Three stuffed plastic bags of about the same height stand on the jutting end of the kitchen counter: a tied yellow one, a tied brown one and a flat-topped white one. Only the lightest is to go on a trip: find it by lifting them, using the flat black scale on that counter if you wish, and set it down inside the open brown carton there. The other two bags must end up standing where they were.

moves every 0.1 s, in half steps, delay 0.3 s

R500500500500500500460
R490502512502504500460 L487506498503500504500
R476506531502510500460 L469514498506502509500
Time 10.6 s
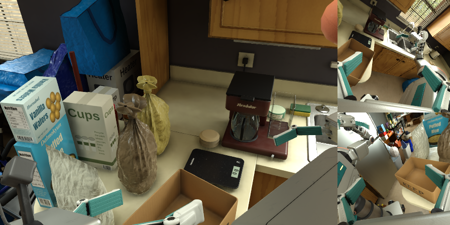C533 R566608366408530475481520596144e678649354 L493580314564535568576458450144e395619262

R455510560504518499461 L440526496511504516500
R436514587506528499500 L415536493517506523500
R424518605510534498500 L396542493522506528500
R417520615510538498500e454496544 L388546492523506532500e500574390
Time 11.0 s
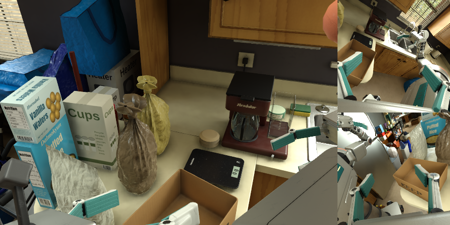C533 R565609369407531478483519597098e678648354 L491581314564536568577461449144e395621260

R416520619512538500500 L390548492523506532500e509574404
R415520622510540500500 L392546491521506532500e513572422
R415520622512540500500 L407542493518506529500e516558438
R414520620510540498500 L423532495515504523500
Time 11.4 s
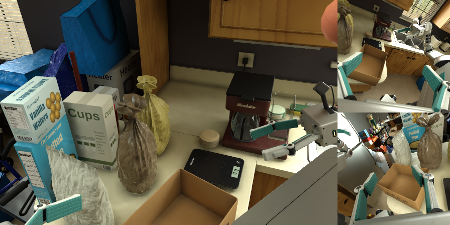C533 R553612386405532496501515599090e673646360 L474587313561536571579479443144e393631244

R414520620512540498500 L450522496509502516500
R415520622510540498500 L473512499
R415520622512540500500 L490504500501500504500
R417520621512540500500
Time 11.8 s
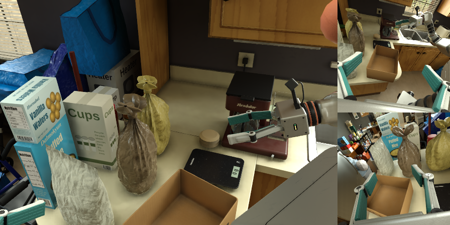C533 R539615405407533517521510597090e662647368 L459594312558537573579497439144e395642233

R416520619512540500500
R416520619510540498500
R414520620510542498500
R415520622510542498500
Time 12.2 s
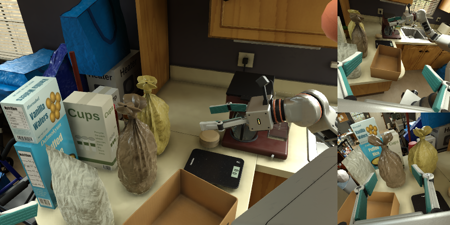C533 R526618425413532538541504591090e648647375 L457595312557537573579500438144e396644231

R421518612512538500500
R430516598510534500500
R440516584508530500500e432458518
R451512569506524499500e466422523
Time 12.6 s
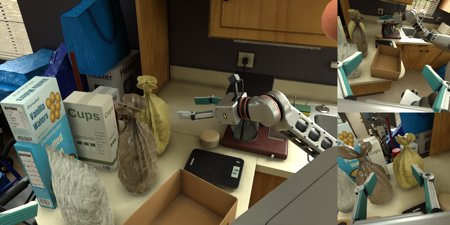C533 R512622445424531557560499580090e631647381 L457595312557538573579500439144e396644231

R463508557506520499500e489396527
R479504537e498416519
hold
R500502508 L500500500
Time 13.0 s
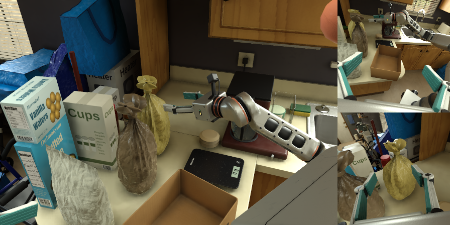C533 R502624458434529569571495570090e618642384 L457595312557538573579500439144e396644231

hold
hold
hold
hold
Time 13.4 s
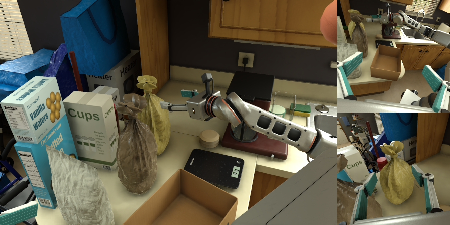C533 R501624462437528572574494567090e617631386 L457595312557538573579500438144e396644231

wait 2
R500498500e498504500 Le496500503
Re496508503 L500498500e495500503
Re496510503 Le493498504
Re497510505 Le492498502
Re497510505 Le492498502
Re497512505 Le490498502
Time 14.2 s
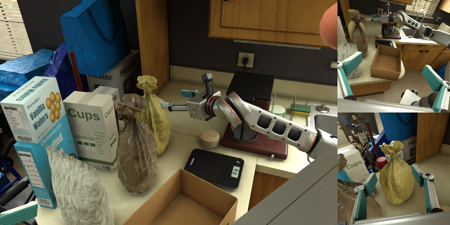C533 R501624462437528572574494567090e617632386 L457595312557538573579500438144e396644231

R500500500e497514507 Le490498502
R500498500e495514507 Le490500502
Re496516509 L500498500e491500504
Re496518509 Le489500506
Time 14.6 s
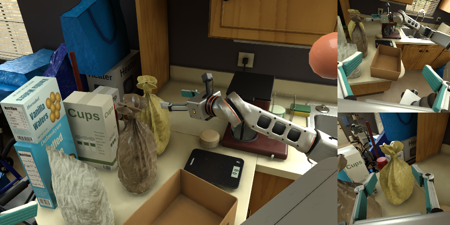C533 R501624462437528572574494567090e617633387 L457594312557538573579500438144e394643232

Re496520511 Le489502508
R500500500e494520511 Le490504510
Re495520513 Le490504512
Re495522513 Le489506518
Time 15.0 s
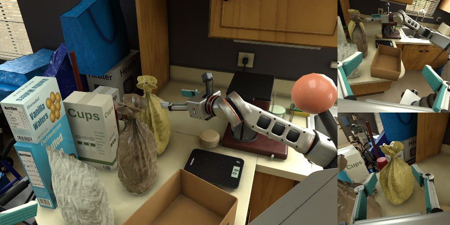C533 R501624462437528572574494567090e616636388 L457594312557538573579500438144e393643232

Re493524516 Le489508525
Re493524518 L500498500e490510529
R500498500e493524518 Le489512535
Re493524518 Le489512537
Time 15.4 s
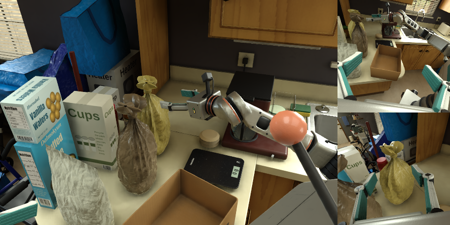C533 R501624462437528572574494567090e616639390 L457594312557538573579500438144e391643234

Re494524520 Le492512540
Re492524520 L500500500e490514543
Re492524520 Le491512545
Re492522520 Le491512545
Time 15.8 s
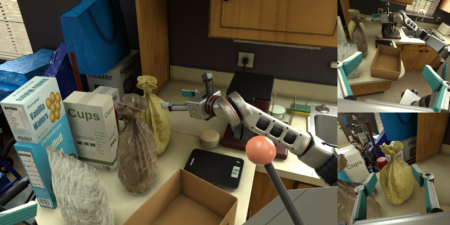C533 R501624462437528572574494567090e614643393 L457594312557538573579500438144e389644239

Re492520520 L500500500e492510542
R500500500e494520520 Le494510540
Re493520518 Le493508538
Re493518518 Le497508535
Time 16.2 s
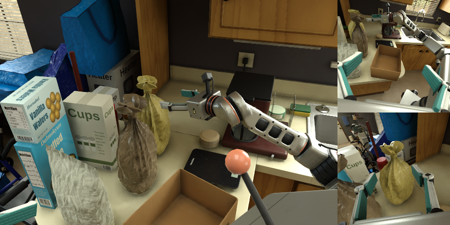C533 R501624462437528572574494567090e613647396 L457594312557538573579500439144e388646246

R500500500e493516516 Le496506529
R500502500e495514513 L500502500e497506525
Re494514511 Le497506523
R500504502e496510511 L498502502e498506519
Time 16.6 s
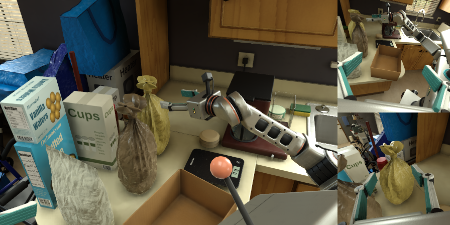C533 R501624462437528572574494567090e612650399 L457594312557538573579500438144e387646253

Re496510509 Le497506515
hold
hold
hold
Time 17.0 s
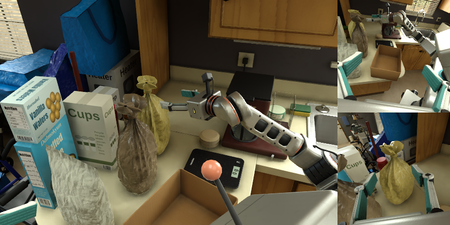C533 R501624462437528572574494567090e611652401 L457594311557538573579500438144e387647257

hold
hold
R498506502
hold
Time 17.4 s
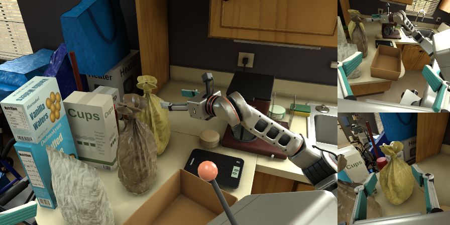C533 R501624462437528572574494567090e611653402 L457594311557538573579500438144e387647258

hold
R482508520505502503500e492498502
R462518544507502507500e478508502
R436528574513502512500e451526502
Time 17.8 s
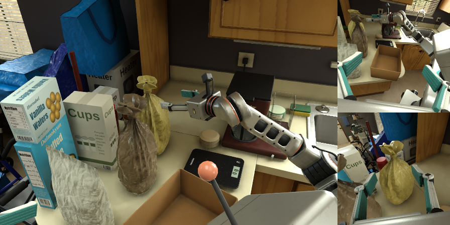C533 R501624462437528572574494567090e611653402 L457595312557538573579500438144e387647258

R420532590517500515500
R419530592517500515500
R425526585515500513500
R432522577
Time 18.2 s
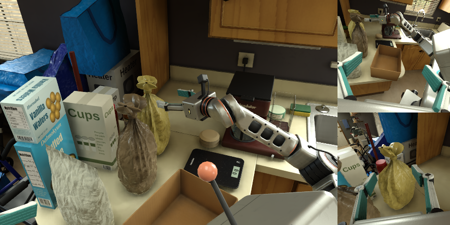C533 R496626467437524574575494566090e608654402 L457595312557538573579500438144e386647258

R440518567
R447514560
R454510552
R469508537
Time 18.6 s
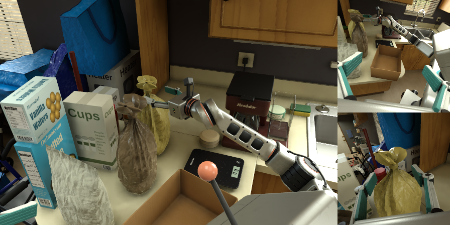C533 R484631482435514575575494566090e594660401 L457595312557538573579500438144e387647258

hold
R495500505
R500498500500500502460
R498500500500500500460
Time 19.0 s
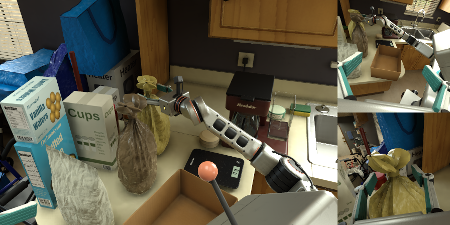C533 R476632491435513575575494566090e583658398 L457595312557538573579500438144e387647258

R498502500500500500460
R500502500500500500460
R500500500500500500460
R500500500500500500460
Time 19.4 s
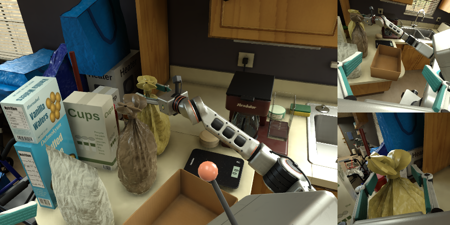C533 R475632492435512575575494566079e581658398 L457595312557538573579500438144e387647258

R500500500500500500460
R500500500500500500460
hold
hold
R500502500500500500463
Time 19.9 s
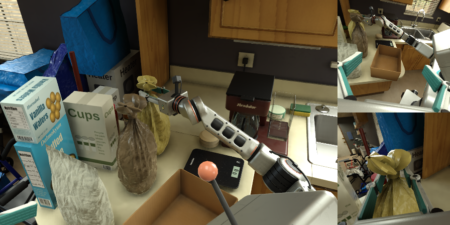C533 R475632492435512575575494566050e581658398 L457595312557538573579500438144e387647258

hold
hold
hold
R506474499
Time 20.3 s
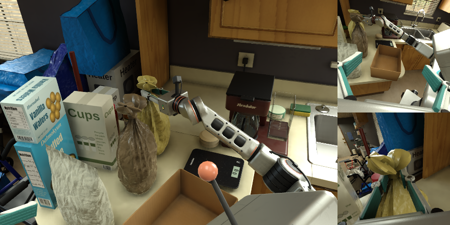C533 R475633492435512575575495566032e581658398 L457595312557538573579500438144e386647258

R513450495
R536430487
R559416470
R590428453
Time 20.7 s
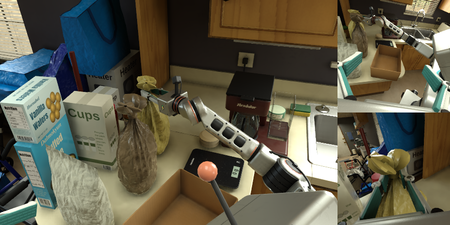C533 R475633491435512575575494566030e581658398 L457595312557538573579500438144e386647258

R614464448
R626490446
R630498439
R626490425
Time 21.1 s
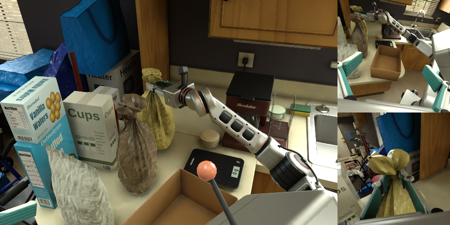C533 R483622488435513575575494566029e589653400 L457594311557537573579501438144e387647258

R620488418
R611494416e628514486
R607500415e623512481
R602496412e615508474
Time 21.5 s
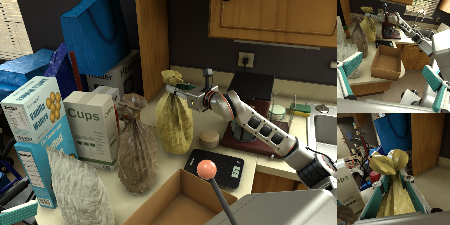C533 R503621478435513575575494566028e612657402 L457594312557538573579500438144e387647258

R595494413e606504470
R577502429
R555516450
R533530471
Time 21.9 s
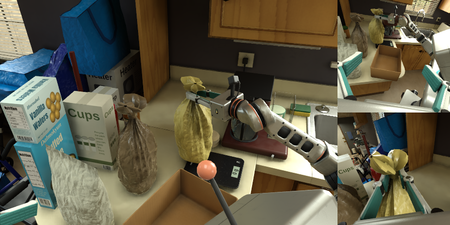C533 R520622465435513575575494566027e632659399 L457595312557538573579500438144e386647258

R519532484
R510518490
R507512494502500502510
R502502498502500500507
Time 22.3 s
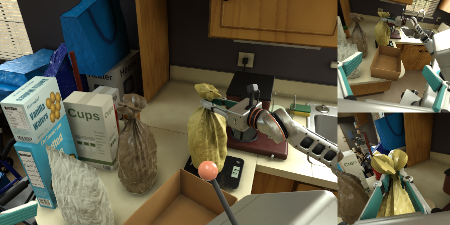C533 R531625455435514575575494566025e644661395 L457595312557538573579500438144e386647258

R500502500
hold
R498504498500500500509
R500506498
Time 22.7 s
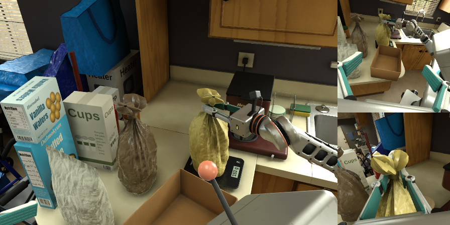C533 R532628454435511575575494566036e646664394 L457595312557538573579500438144e387647258

R500508498500500500521
R500510500
R500510500498500498536
hold
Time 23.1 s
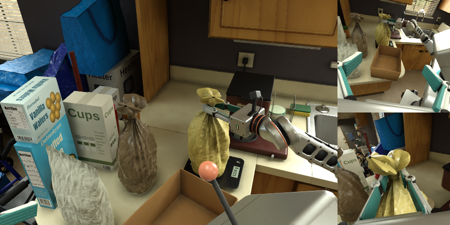C533 R532628454435511575575494566039e646664394 L457595312557538573579500438144e386647258

hold
R500500500
hold
hold
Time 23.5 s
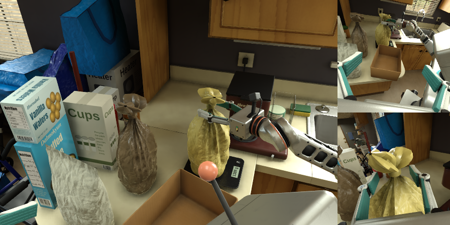C533 R532629454435512575575494566090e647664394 L457595312557538573579500438144e386647258

R504494497500500500470
R505490495500500500460
R507488494500500500460
R504492497500500500460
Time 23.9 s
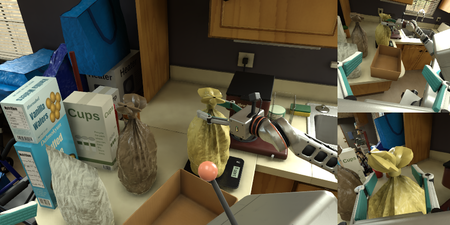C533 R532630454435512575575494566090e647664394 L457595312557538573579500438144e386647258

R502496498500500500460
R500498500500500500461
hold
R498494502
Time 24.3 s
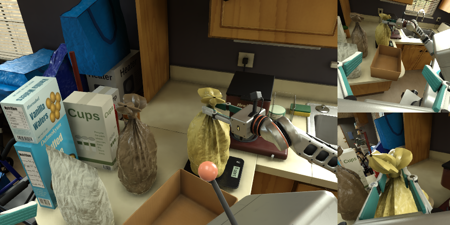C533 R533628453435512575575494566039e647664394 L457595312557538573579500438144e387647258

R491476508
R479458519
R455450538502502502500
R432448555
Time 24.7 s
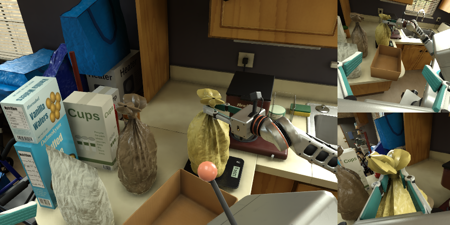C533 R533629453435512575575494566031e647664394 L457595312557538573579500438144e386647258

R412460571
R401478586503502504500e390488529
R394488589e382488524
R391490584502502502500e377486517
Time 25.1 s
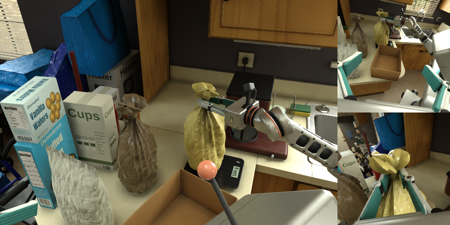C533 R527623459436514575575494566030e639660397 L457594312557538573579500438144e387647258

R387488574e373482510
R385488566502504500500
R382494561
R381494555
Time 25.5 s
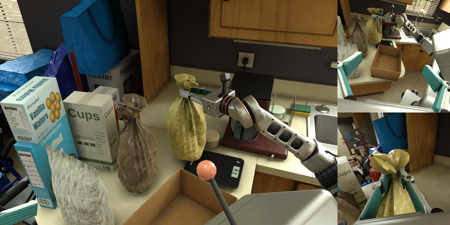C533 R511622474436513576576494565028e620659402 L457595312557538573579500438144e387647258

R387496546502502502500
R397498535e384464473
R422508526e413472475
R444518517e443484481
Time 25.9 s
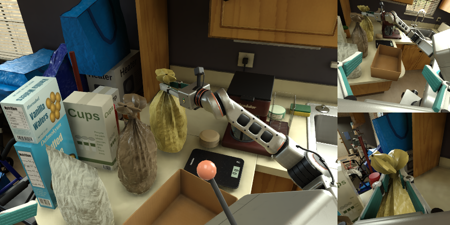C533 R492622485437513577577494564027e598655402 L457595312557538573579500438144e387647258

R469526508
R484530503
R492532500
R494534499
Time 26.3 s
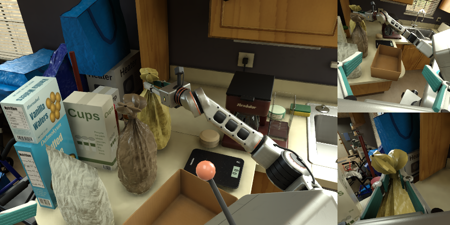C533 R477624491438513577577494563026e582651398 L457595312557538573579500438144e387647258

R498524498
R499516496502500502510
R501502496502500502506
hold
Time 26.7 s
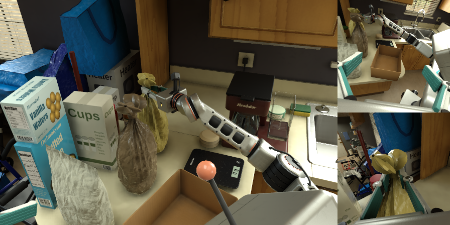C533 R475631492438513577577494563026e581654398 L457595312557538573579500438144e387647258

R500502500500500500500
R500502502500500500506
R498504498
R498506498500500500522
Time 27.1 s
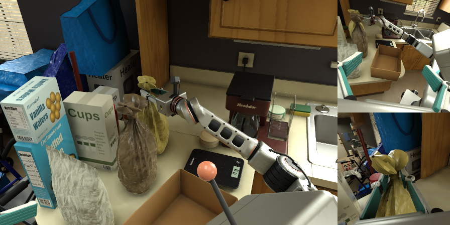C533 R475632492438512577577494563036e581656398 L457595312557538573579500438144e386647258

R500508500
R502510502500500498536
R502508502
hold
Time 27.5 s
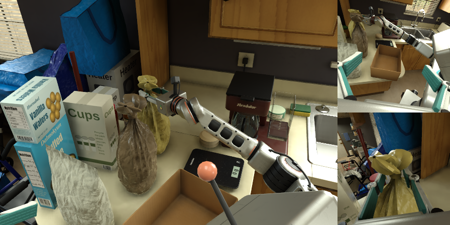C533 R475632492438512577577494563054e581656398 L457595312557538573579500438144e386647258

hold
hold
R500498500
hold
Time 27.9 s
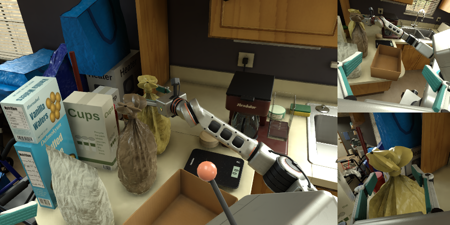C533 R475634492438512577577494563090e581657398 L457595312557538573579500438144e386647258

hold
hold
hold
hold
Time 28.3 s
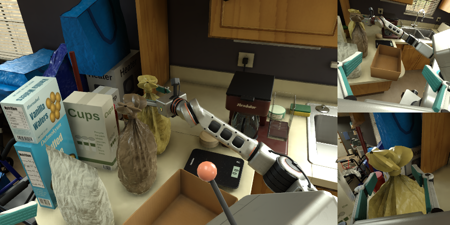C533 R475634492438512577577494563090e581657398 L457595312557538573579500438144e386647258

hold
hold
R500496498
R500496498
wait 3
R516494480498500498500
R533488461495498497500
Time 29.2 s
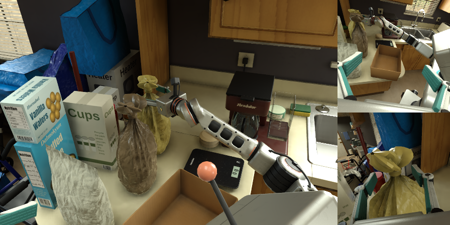C533 R475634492438512577577494563090e581656398 L457595312557538573579500438144e386647258

R558480433493496495500
R572476414491494494500
R582474400488494492500
R585474395488492490500
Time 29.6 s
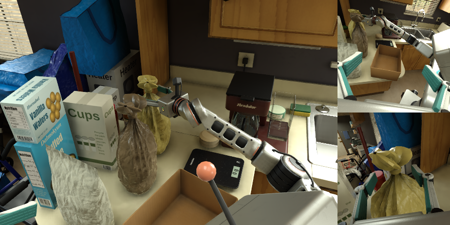C533 R478633488438514577577494564090e585656399 L457595312557538573579500438144e386647258

R582474389486492491500
R574474383486492491500e593458495
R556476376488492490500
R538478368490492492500
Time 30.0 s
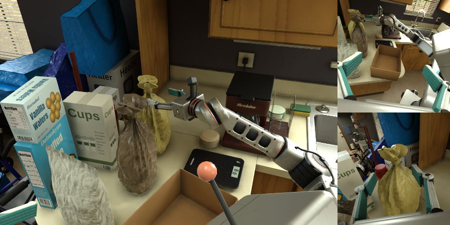C533 R490629473436520574575494566090e602655402 L457595312557538573579500438144e386647258

R513482365
R492484363497494496500
R472486365502496500500
R458484366502494500500
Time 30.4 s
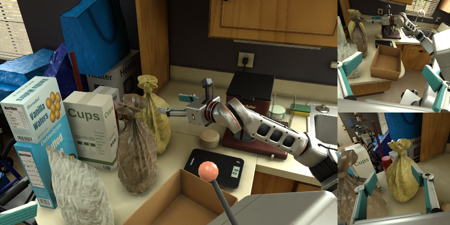C533 R499625453434527570572495570090e615649401 L457595312557538573579500438144e386647258

R453486371502496502500e463442487
R453488379502496500500e464432483
R461492398e470436482
R470492422502496500500e476446482
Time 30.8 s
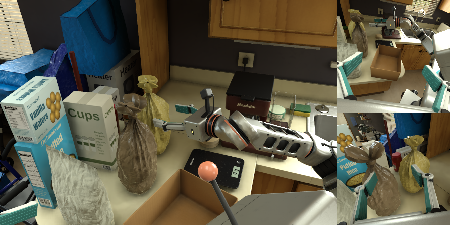C533 R495622431432526568570495571090e615643400 L457595312557538573579500438144e386647258

R482496453500498500500e487466488
hold
L500500502
hold
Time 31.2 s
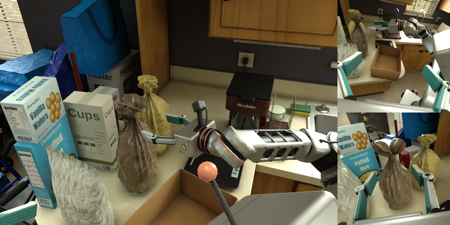C533 R488621415431525568569494572090e609633397 L457595312557538573579500438144e387647258

hold
hold
hold
hold
R500502500
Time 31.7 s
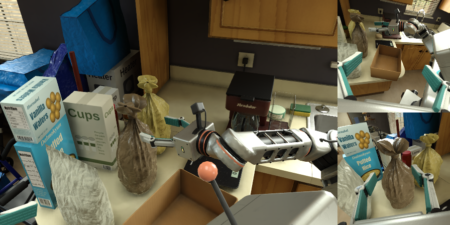C533 R487621413431526567569494573090e608631396 L457595312557538573579500438144e386647258

hold
R500502502
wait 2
R500500500
hold
R491502508502500502500e496498499
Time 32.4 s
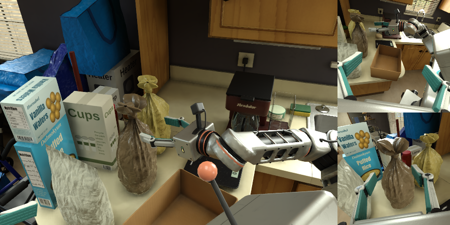C533 R487621413431526567568494573090e608631396 L457595312557538573579500438144e386647258

R477506525505502503500e491494498
R457510548507506507500e475494497
R438514566512508510500e462492495
R431514573512508510500e456498497
R435512570510506508500e454502497
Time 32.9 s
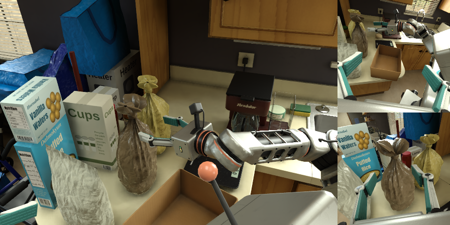C533 R486622416431524568569494572090e608631396 L457595312557538573579500438144e386647258

R441512563e457508499
R446512556e457512499
R450512553502500502500e459516500
R455510548
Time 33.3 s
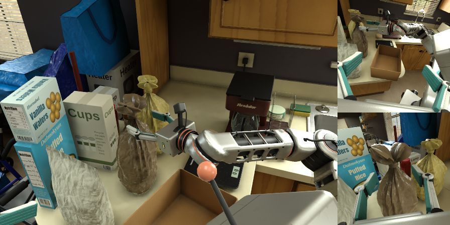C533 R475624427433517572572493569090e601630396 L457595312557538573579500438144e387647258

R466510535
R480506522
hold
hold
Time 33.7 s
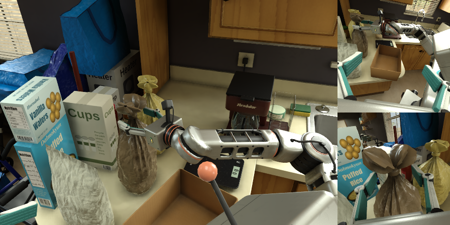C533 R467626436433516573573493569090e594632396 L457595312557538573579500438144e387647258

R500500500500500500460
R500502502500500500460
R500502502500500500460
R500500500500500500460
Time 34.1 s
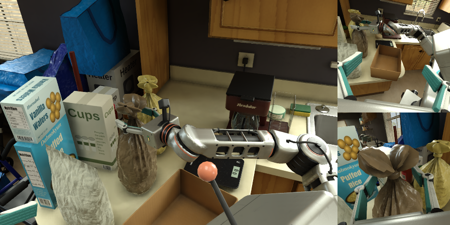C533 R466626437433515572572493569090e592633396 L457595312557538573579500438144e387647258

R500500500500500500460
R500500500500500500460
R500500500500500500460
R500500500500500500464
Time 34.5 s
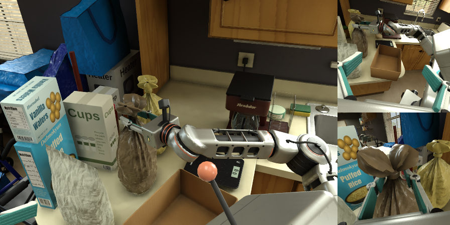C533 R466626438433516572572493569050e592633396 L457595312557538573579500438144e386647258

hold
hold
hold
hold
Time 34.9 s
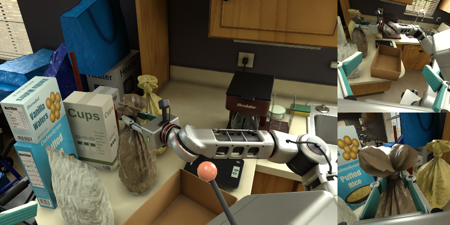C533 R465626438433516573573493568035e592633396 L457595312557538573579500438144e386647258

hold
hold
R502474500
R502446500
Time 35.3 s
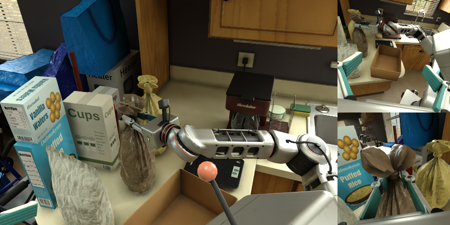C533 R466626438433516573573493568032e592633396 L457595312557538573579500438144e386647258

R504408501
R508376498502500502500
R511352496
R511352494
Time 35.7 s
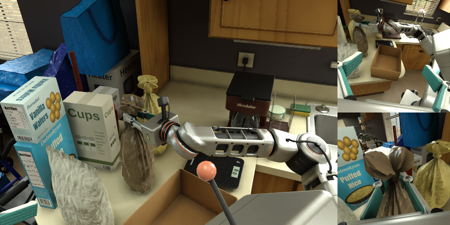C533 R465624438434518573573493568025e591632395 L457595312557538573579500438144e386647258

R515364501
R528372509501502504500
R562398514
R598426519503502504500e574478501
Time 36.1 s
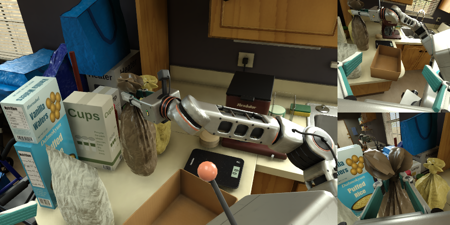C533 R467602438434517573573493568024e589623391 L457594312557538573579500438144e387647258

R624460528e606498517
R635482534e620510520
R638494535e622518518
R637494531500502502500
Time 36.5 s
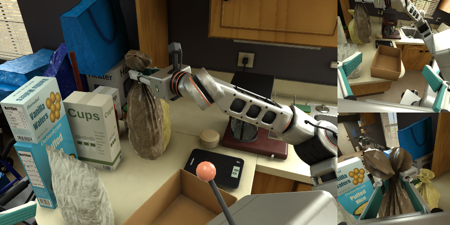C533 R477587440434516573574493567024e592616387 L457595312557538573579500438144e387647258

R635496532
R633496534
R631496532
R629500531500502500500
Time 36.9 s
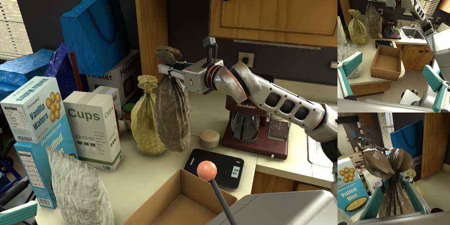C533 R499586445434515574574493567024e612618390 L457595312557538573579500438144e386647258

R618520529
R603544526
R571578518
R541604510e567562499
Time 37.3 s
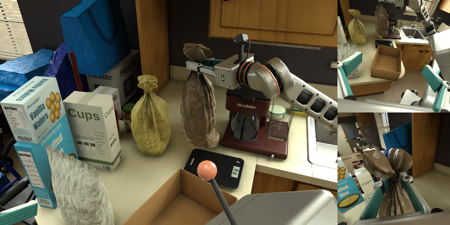C533 R520586451435515574574493566024e629623390 L457595312557538573579500438144e386647258

R517616503
R507614496
R505598497
R504578497
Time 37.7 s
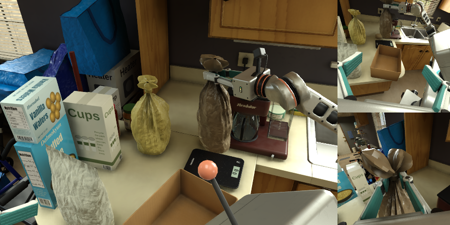C533 R532599454435514575575493566025e643633390 L457595312557538573579500438144e386647258

R501556496
R499544496
R501528496
R502516498500500500510
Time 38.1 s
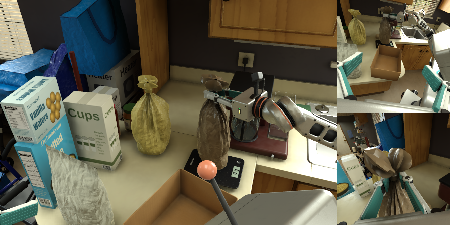C533 R532616454435515575575493566024e649642390 L457595312557538573579500438144e387647258

R502508498500500498508
hold
R498508502498500498500
R498508502498500498511
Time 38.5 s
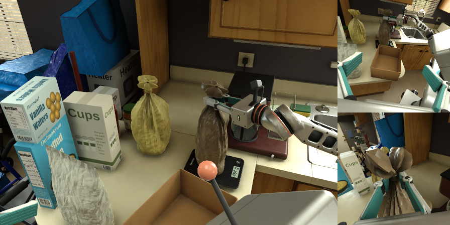C533 R533620454435514575575493566023e650645390 L457595312557538573579500438144e387647258

R498508500
R498508498498500500522
R500508498
R500508500500500500536
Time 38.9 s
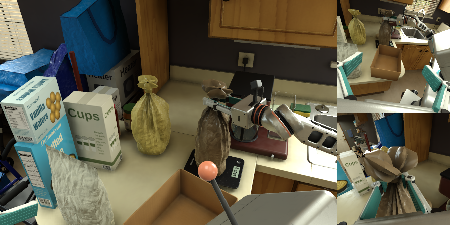C533 R533621454435515575575493566038e650646390 L457595312557538573579500438144e386648258

hold
hold
hold
hold
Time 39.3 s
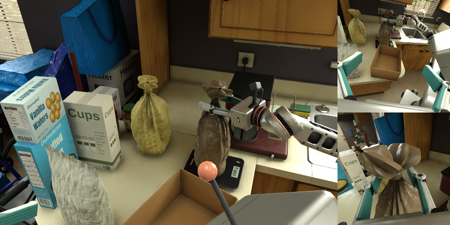C533 R532623454435515575575493566080e651646390 L457595312557538573579500438144e386647258

hold
R513494493500500500470
R524490489500500500460
R524488489500500500460
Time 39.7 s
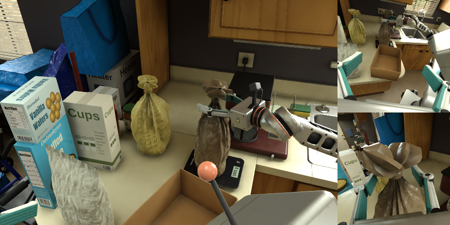C533 R532623454435515575575493566090e651646390 L457595312557538573579500438144e386647258

R514492491500500500460e514494491
R504496497500500500460e507492494
R500498498500500500460
R500498500500500500460
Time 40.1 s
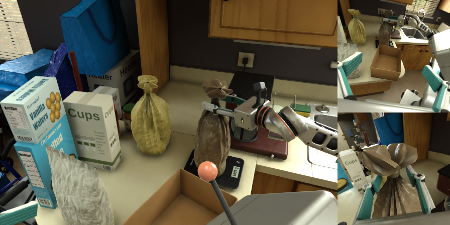C533 R535622452435516575575493566052e653646389 L457595312557538573579500438144e386647258

R502498500500500500490
R500498498500500500490
R500494498500500500490
R498470498
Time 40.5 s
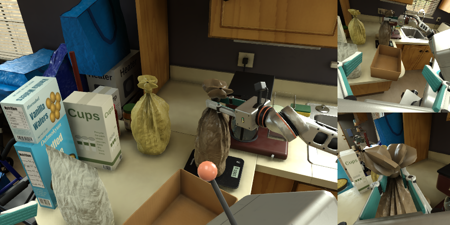C533 R535622452435516575575493566035e653645388 L457595312557538573579500438144e386647258

R497442496
R495406497502500500490
R497370495504502501490
R496346491504502501490
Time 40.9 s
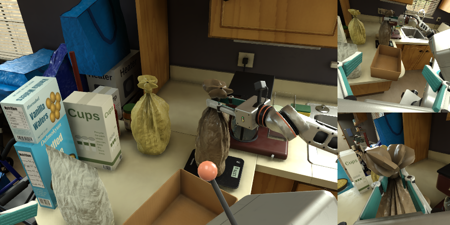C533 R535621453435516575575494566028e653645388 L457595312557538573579500438144e386647258

R490352490502502502490e452422495
R467372490
R440392486
R405424476503502504500
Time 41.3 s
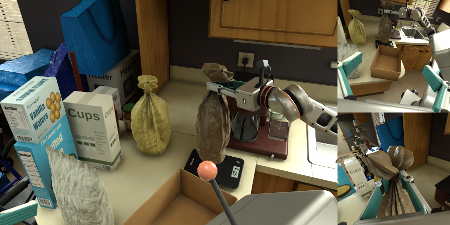C533 R534602452436517575575493566027e648637389 L457594312557538573579500438144e387647258

R379454469503502504490
R363480467
R359492468502502502500
R361494467
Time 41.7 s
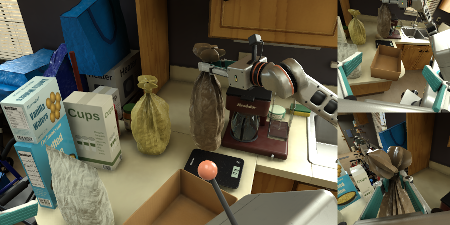C533 R524587450436517575575493565025e636625389 L457595312557538573579500438144e387647258

R362492465e385468489
R366492462502502502500e382470483
R367496466e381474477
R368498466e380482473
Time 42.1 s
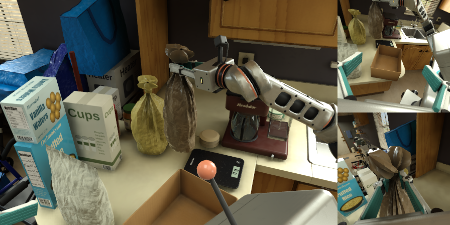C533 R501586446437516576576493564024e617619390 L457595312557538573579500438144e387647258

R375506466e384490473
R394534471e411506483
R420568478e445512493
R453598489e486520509
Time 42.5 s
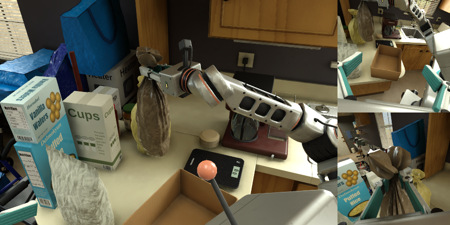C533 R479586441438516577577493564024e597615387 L457595312557538573579500438144e387647258

R478614494502500500500e510526518
R495620497e522522520
R500620498e518522519
R501602496e514524518
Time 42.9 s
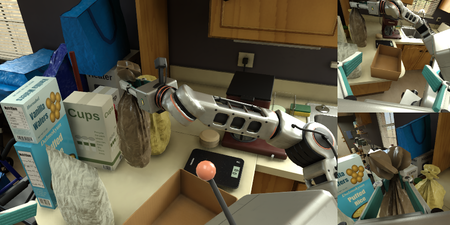C533 R466598438438515577577493563024e586616386 L457595312557538573579500438144e387647258

R501584496e505524515
R502562498e505522513
R502544498e502518510
R503526495e501510506
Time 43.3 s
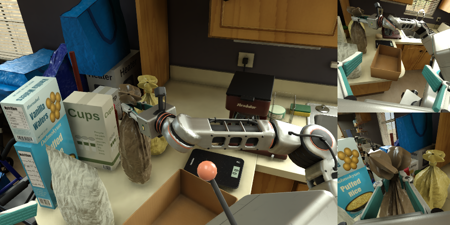C533 R465618438438515577577493563024e589620389 L457595312557538573579500438144e387647258

R502514498500500500510
R502510500500500500508
hold
hold
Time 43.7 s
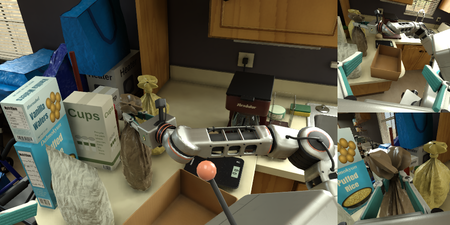C533 R465625438438515577577493563023e590624391 L457595312557538573579500438144e387647258

R502510500498500498510
R502510500e502494498
R500510500498500498522e503490495
R500508500
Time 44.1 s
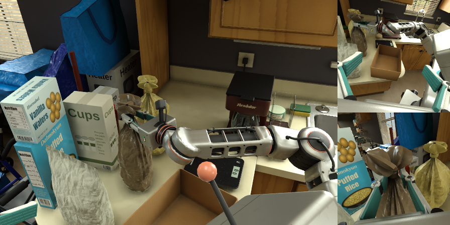C533 R465625438438515577577493564032e590624391 L457595312557538573579500438144e386648258

R500504498500500500538
hold
hold
hold
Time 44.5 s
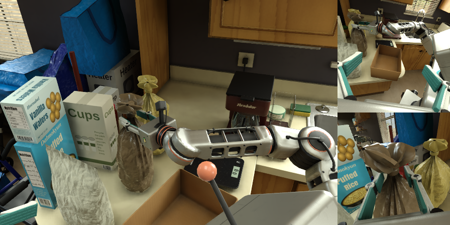C533 R465627438438516577577493564058e590623391 L457595312557538573579500438144e386647258

hold
hold
hold
hold
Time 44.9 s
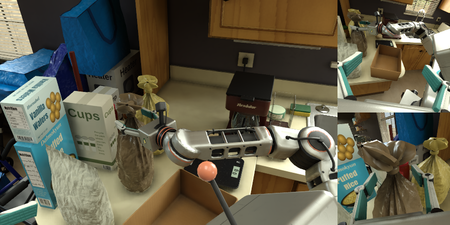C533 R465628438438516577577493564090e590623391 L457595312557538573579500438144e386647258

hold
R500496498
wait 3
R518494480
R538488456
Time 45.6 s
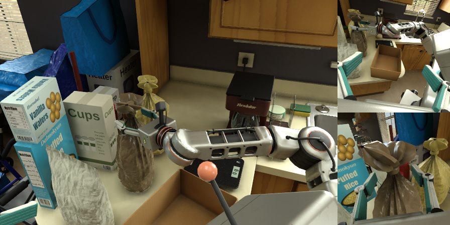C533 R465627438438516577577493564090e590623391 L457595312557538573579500438144e386647258

R563478428
R577470409498498498500e565450481
R583462397492494491500
R580456392485488485505
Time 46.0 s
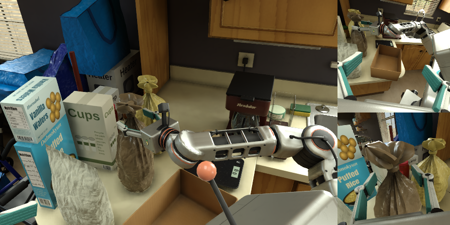C533 R468626434438516577577493564090e592622391 L457595312557538573579500438144e386647258

R556454384477482478500
R522454379472478475500
R469466380470476473500
R428478386472476473500
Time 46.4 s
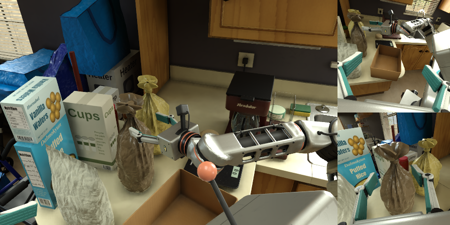C533 R481620418436521574574493567090e604614388 L457595312557538573579500438144e386647258

R401488394474478475500
R393490397475480479500
R394492401478480480500
R397492407478480482500
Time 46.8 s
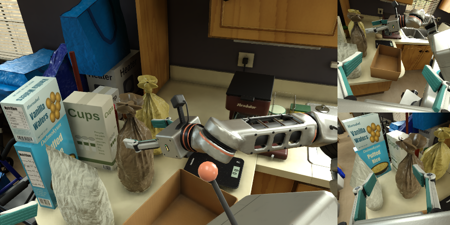C533 R476615399432541560564494577095e602607382 L457595312557538573579500438144e386647258

R413496424483484485500
R433496440485488489500
R460498463493492493500
hold
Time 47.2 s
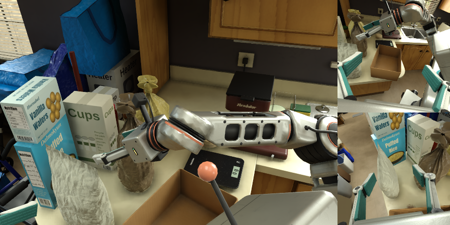C533 R459614384432557546555498583095e583603375 L457595312557538573579500438144e387647258

R495498495
hold
hold
hold
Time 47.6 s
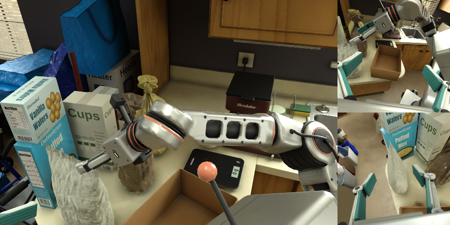C533 R452613378433562541551500586095e573603369 L457595312557538573579500438144e386647258

R487516507503500504500
R471534516504500509500
R449560529507502515500
R436574536510502520500
R428580539513500522500
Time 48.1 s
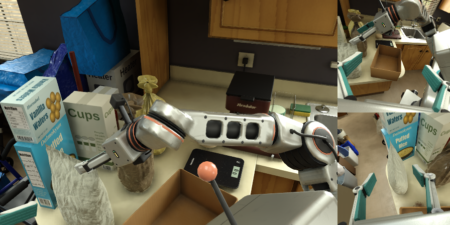C533 R452614378432561541551500586095e573603370 L457595312557538573579500438144e386647258

R428576537513500522500
R434566536509500516500
R439554533
R447540529
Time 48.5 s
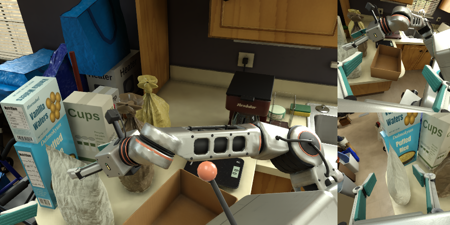C533 R443624383427553544552500585095e570610375 L457595312557538573579500438144e386647258

R457530527
R471520518
hold
R495504503
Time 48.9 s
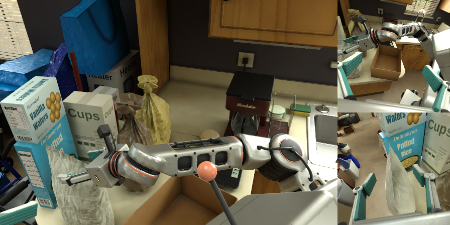C533 R432634389424546546552500585095e563619377 L457595312557538573579500438144e387647258

R498500500500500500460
R500500500500500500460
R500502500500500500460
hold
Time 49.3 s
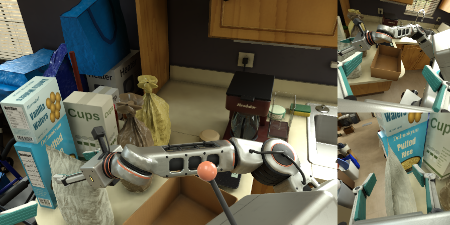C533 R429636391424546546552500585095e560621376 L457595312557538573579500438144e387647258

R500500500500500500460
R500500500500500500460
R500500500500500500460
R500500500500500500460
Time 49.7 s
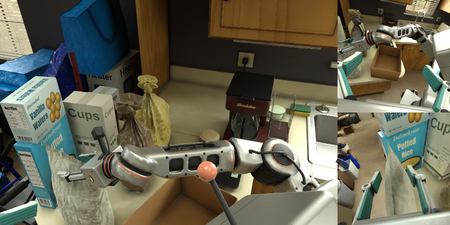C533 R429636391424545546552500585055e560621376 L457595312557538573579500438144e386647258

R500500500500500500490
R500500502500500500490
R500500502500500500490
R500500500500500500490
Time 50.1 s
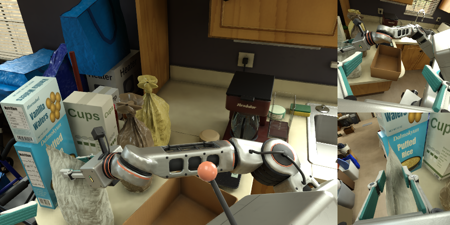C533 R429636391424545546552500585043e560621376 L457595312557538573579500438144e386647258

R500500500502500500490
R500500500502500500490
R500500500502500500490
hold
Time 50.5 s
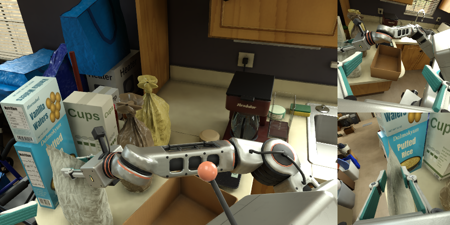C533 R429636391424545546552500585038e560621377 L457595312557538573579500438144e386647258

hold
hold
hold
hold
hold
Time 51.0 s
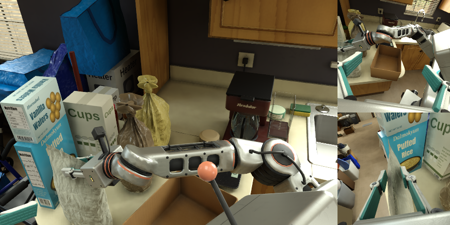C533 R429636391424545546552500585035e560621377 L457595312557538573579500438144e386647258

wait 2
R502474502
R506446501
R512404500
R516376497
R518360498
R522358500
R541366500
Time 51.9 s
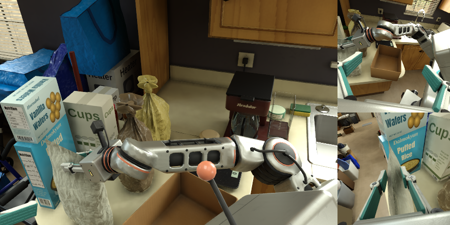C533 R429630392424546546552499585036e560618375 L457595312557538573579500438144e387647258

R565380497500498502500
R598412498500496502500
R622448500500494502500
R637478503500492502500
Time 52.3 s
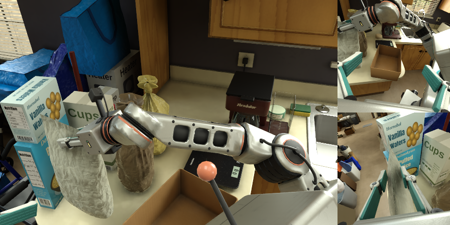C533 R433608391424546546552500586036e561610368 L457595312557538573579500438144e386647258

R643492501500492500500
R645498501500490500500
R645500501
R646502507498492498500
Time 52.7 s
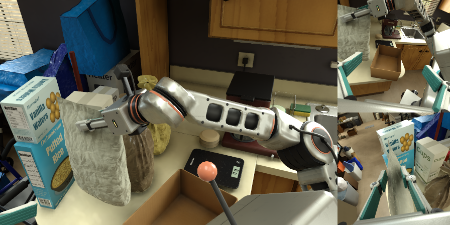C533 R450597391422545545550500587036e576604373 L457595312557538573579500438144e386647258

R644502517498492498500
R641502532500490498500e633534530
R636502548500490500500e628544527
R628502566500490500500e617550523
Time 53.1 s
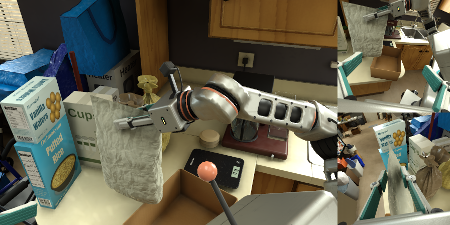C533 R474596391420544541546500589036e599605381 L457595312557538573579500438144e386647258

R617502582498490500500e600554520
R604502597500490498500
R594502609500492498500
R583500618500492500500
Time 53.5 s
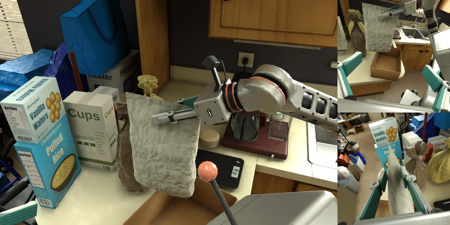C533 R496596397418545537541499591036e620612385 L457595312557538573579500438144e386647258

R575500626500492502500
R569500629500492502500
R567500629500494502500
R565500630500494500500
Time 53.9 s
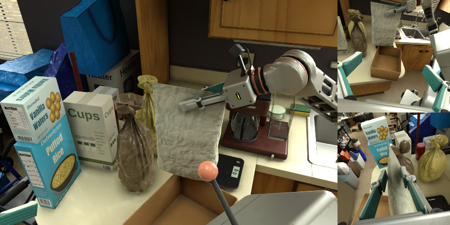C533 R512596413417546532536499593036e632620388 L457595312557538573579500438144e386647258

R567502627500494500500
R561522618500494500500
R552552604500494502500
R537588572
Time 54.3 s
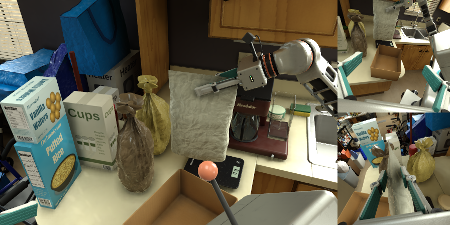C533 R524597434415545528531500595036e634625390 L457595312557538573579500438144e387647258

R521616543
R509626514
R502622502
R502600498
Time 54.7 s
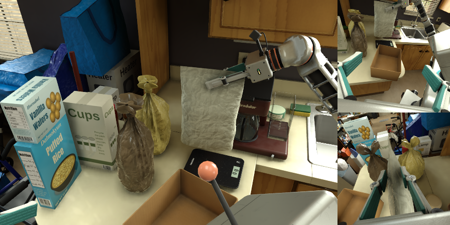C533 R533603452414545525528500596036e634630392 L457595312557538573579500438144e386647258

R502578498
R502558500
R500544498500500498539
R500530500
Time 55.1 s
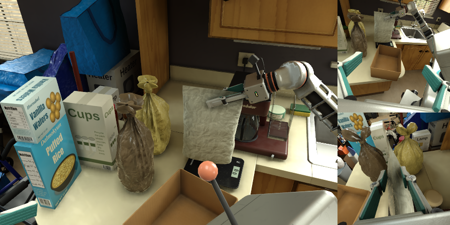C533 R534623453414545525528500596036e643643393 L457595312557538573579500438144e387647258

hold
hold
hold
hold
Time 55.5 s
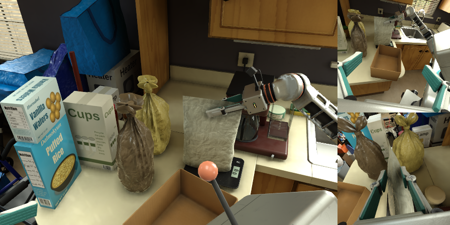C533 R534631453414545525528500596036e646647393 L457595312557538573579500438144e387647258

hold
hold
hold
R500502500497500486489
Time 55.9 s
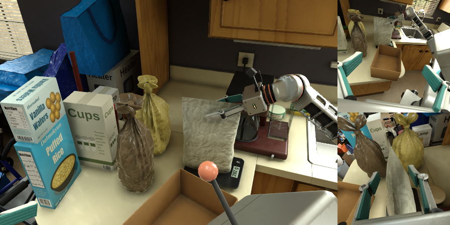C533 R534632454414545525528500596075e646648393 L457595312557538573579500438144e386647258

R500504500492500471500
R500502498490500459500
R502500498487500458500
R504500497492500469500
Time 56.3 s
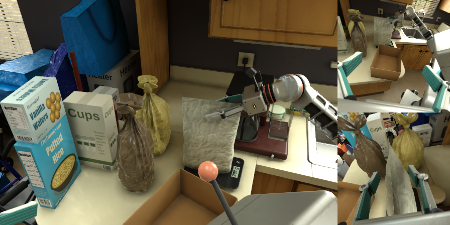C533 R534632454415546525528500596075e645647393 L457595312557538573579500438144e386647258

hold
hold
R500500500500500498460
R500498500500500500460
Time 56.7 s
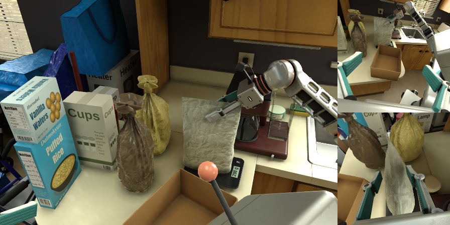C533 R534633453426564521527500596064e636636393 L457595312557538573579500438144e387647258

R500498500500500500460
R500500500500500500460
R500494500500500500490
R499472496500500500490
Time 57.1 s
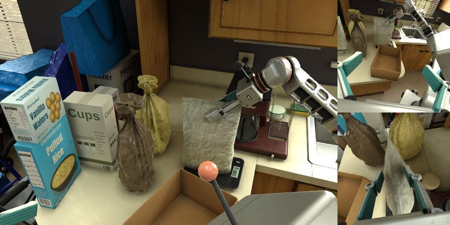C533 R534633453428567520528500596048e635635393 L457595312557538573579500438144e386647258

R496444493500500500490
R495406487500500500490
R494378481502500500490
R494362479502502500490
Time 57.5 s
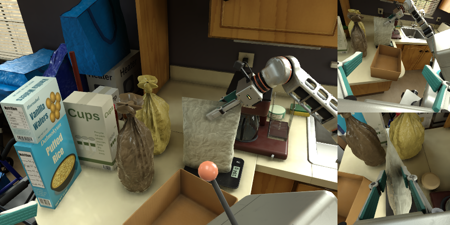C533 R534632453429567520528500596040e634634393 L457595312557538573579500438144e386647258

R490360473502500500500
R481378449500492502500
R469404420502482502500
R460442392502474502500
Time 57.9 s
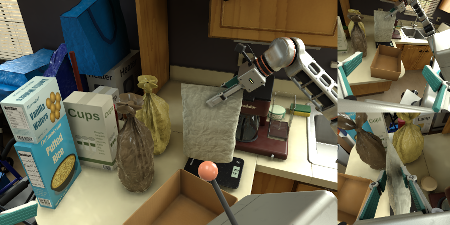C533 R534615451429567520527500596038e627623391 L457595312557538573579500438144e387647258

R454470375500468500500
R452490365500464500500
R453498361498462500500
R451500359500460500500
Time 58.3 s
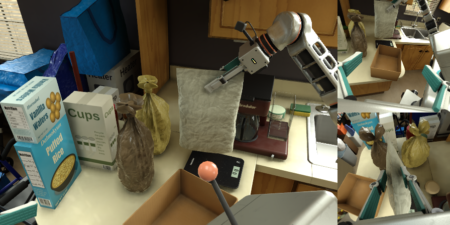C533 R529598440427567515520499598038e619613386 L457595312557538573579500438144e387647258

R453500359498460500500
R451498359500460500500
R451500359500462500500e478498500
R451502361500462500500e473496499
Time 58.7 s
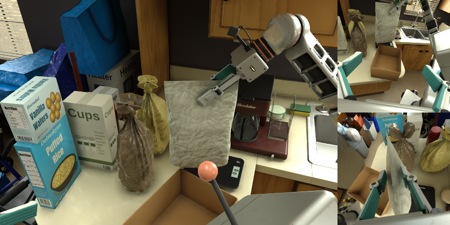C533 R521597419426567501500500600038e620613386 L457595312557538573579500438144e386647258

R452510365498462500500
R460538384498466500500
R469574408500474500500
R483608446
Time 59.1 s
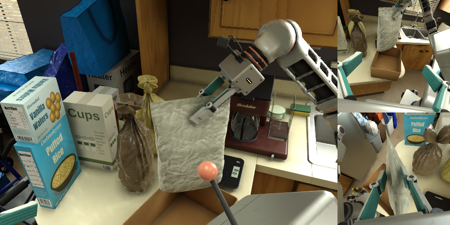C533 R513597396428567485479499598038e616613387 L457595312557538573579500438144e386647258

R493628477
R498632492
R502626498498498500500
R502602500
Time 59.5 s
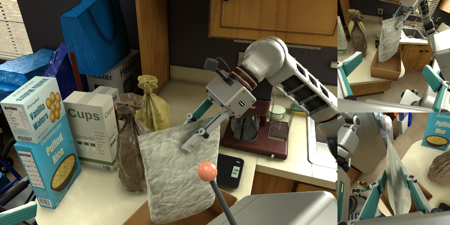C533 R506607379431567474464499593038e615618390 L457595312557538573579500438144e386647258

R502578502
R502556502
R500546500500500498540
R500530500500500498540
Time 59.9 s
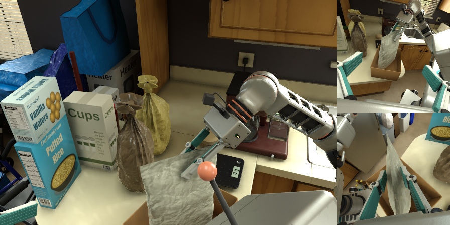C533 R506627378430567473463499593038e621632396 L457595312557538573579500438144e386647258

R500516500500500498540
R500506500500500500537
hold
hold
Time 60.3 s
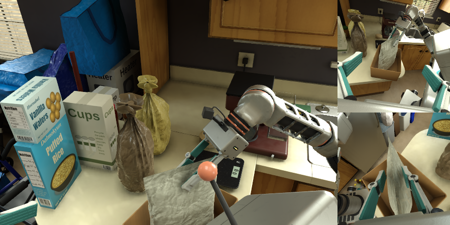C533 R506635379431567473463500593054e623637397 L457595312557538573579500438144e386647258

hold
hold
R511478504
R522454510
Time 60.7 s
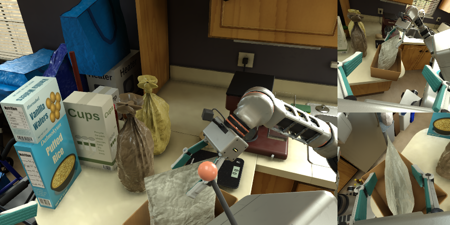C533 R506636379431567473463500593091e623637397 L457595312557538573579500438144e386647258

R538420517
R549400519
R553390522
R553390520
R544406517
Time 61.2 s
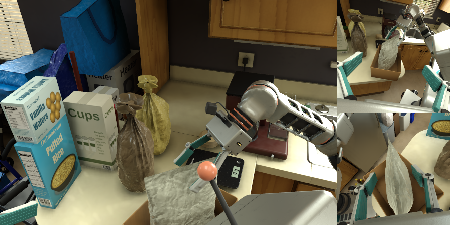C533 R509630380431567473463500593091e624634396 L457595312557538573579500438144e386647258

R535426513
R520456508
hold
hold
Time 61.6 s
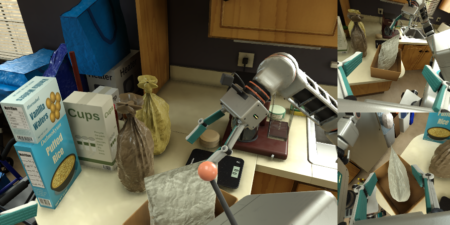C533 R518613383431567473463499593091e625626392 L457595312557538573579500438144e386647258

R500498500
hold
hold
hold
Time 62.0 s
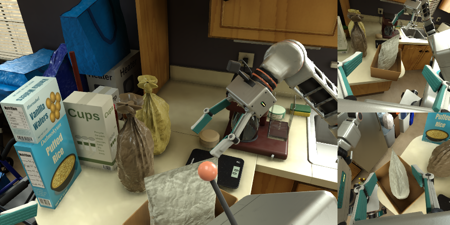C533 R520608384431567473463500593091e625622391 L457595312557538573579500438144e386647258

hold
hold
hold
hold
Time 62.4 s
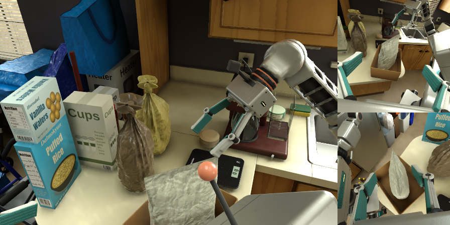C533 R520607384431567473463500593091e625622391 L457595312557538573579500438144e387647258

hold
hold
hold
hold
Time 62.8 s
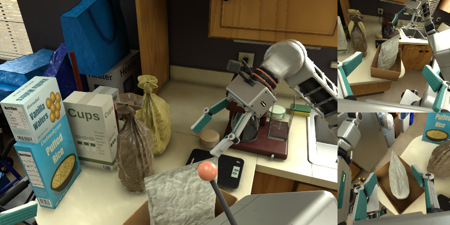C533 R520607384431567473463500593091e625622391 L457595312557538573579500438144e387647258

done
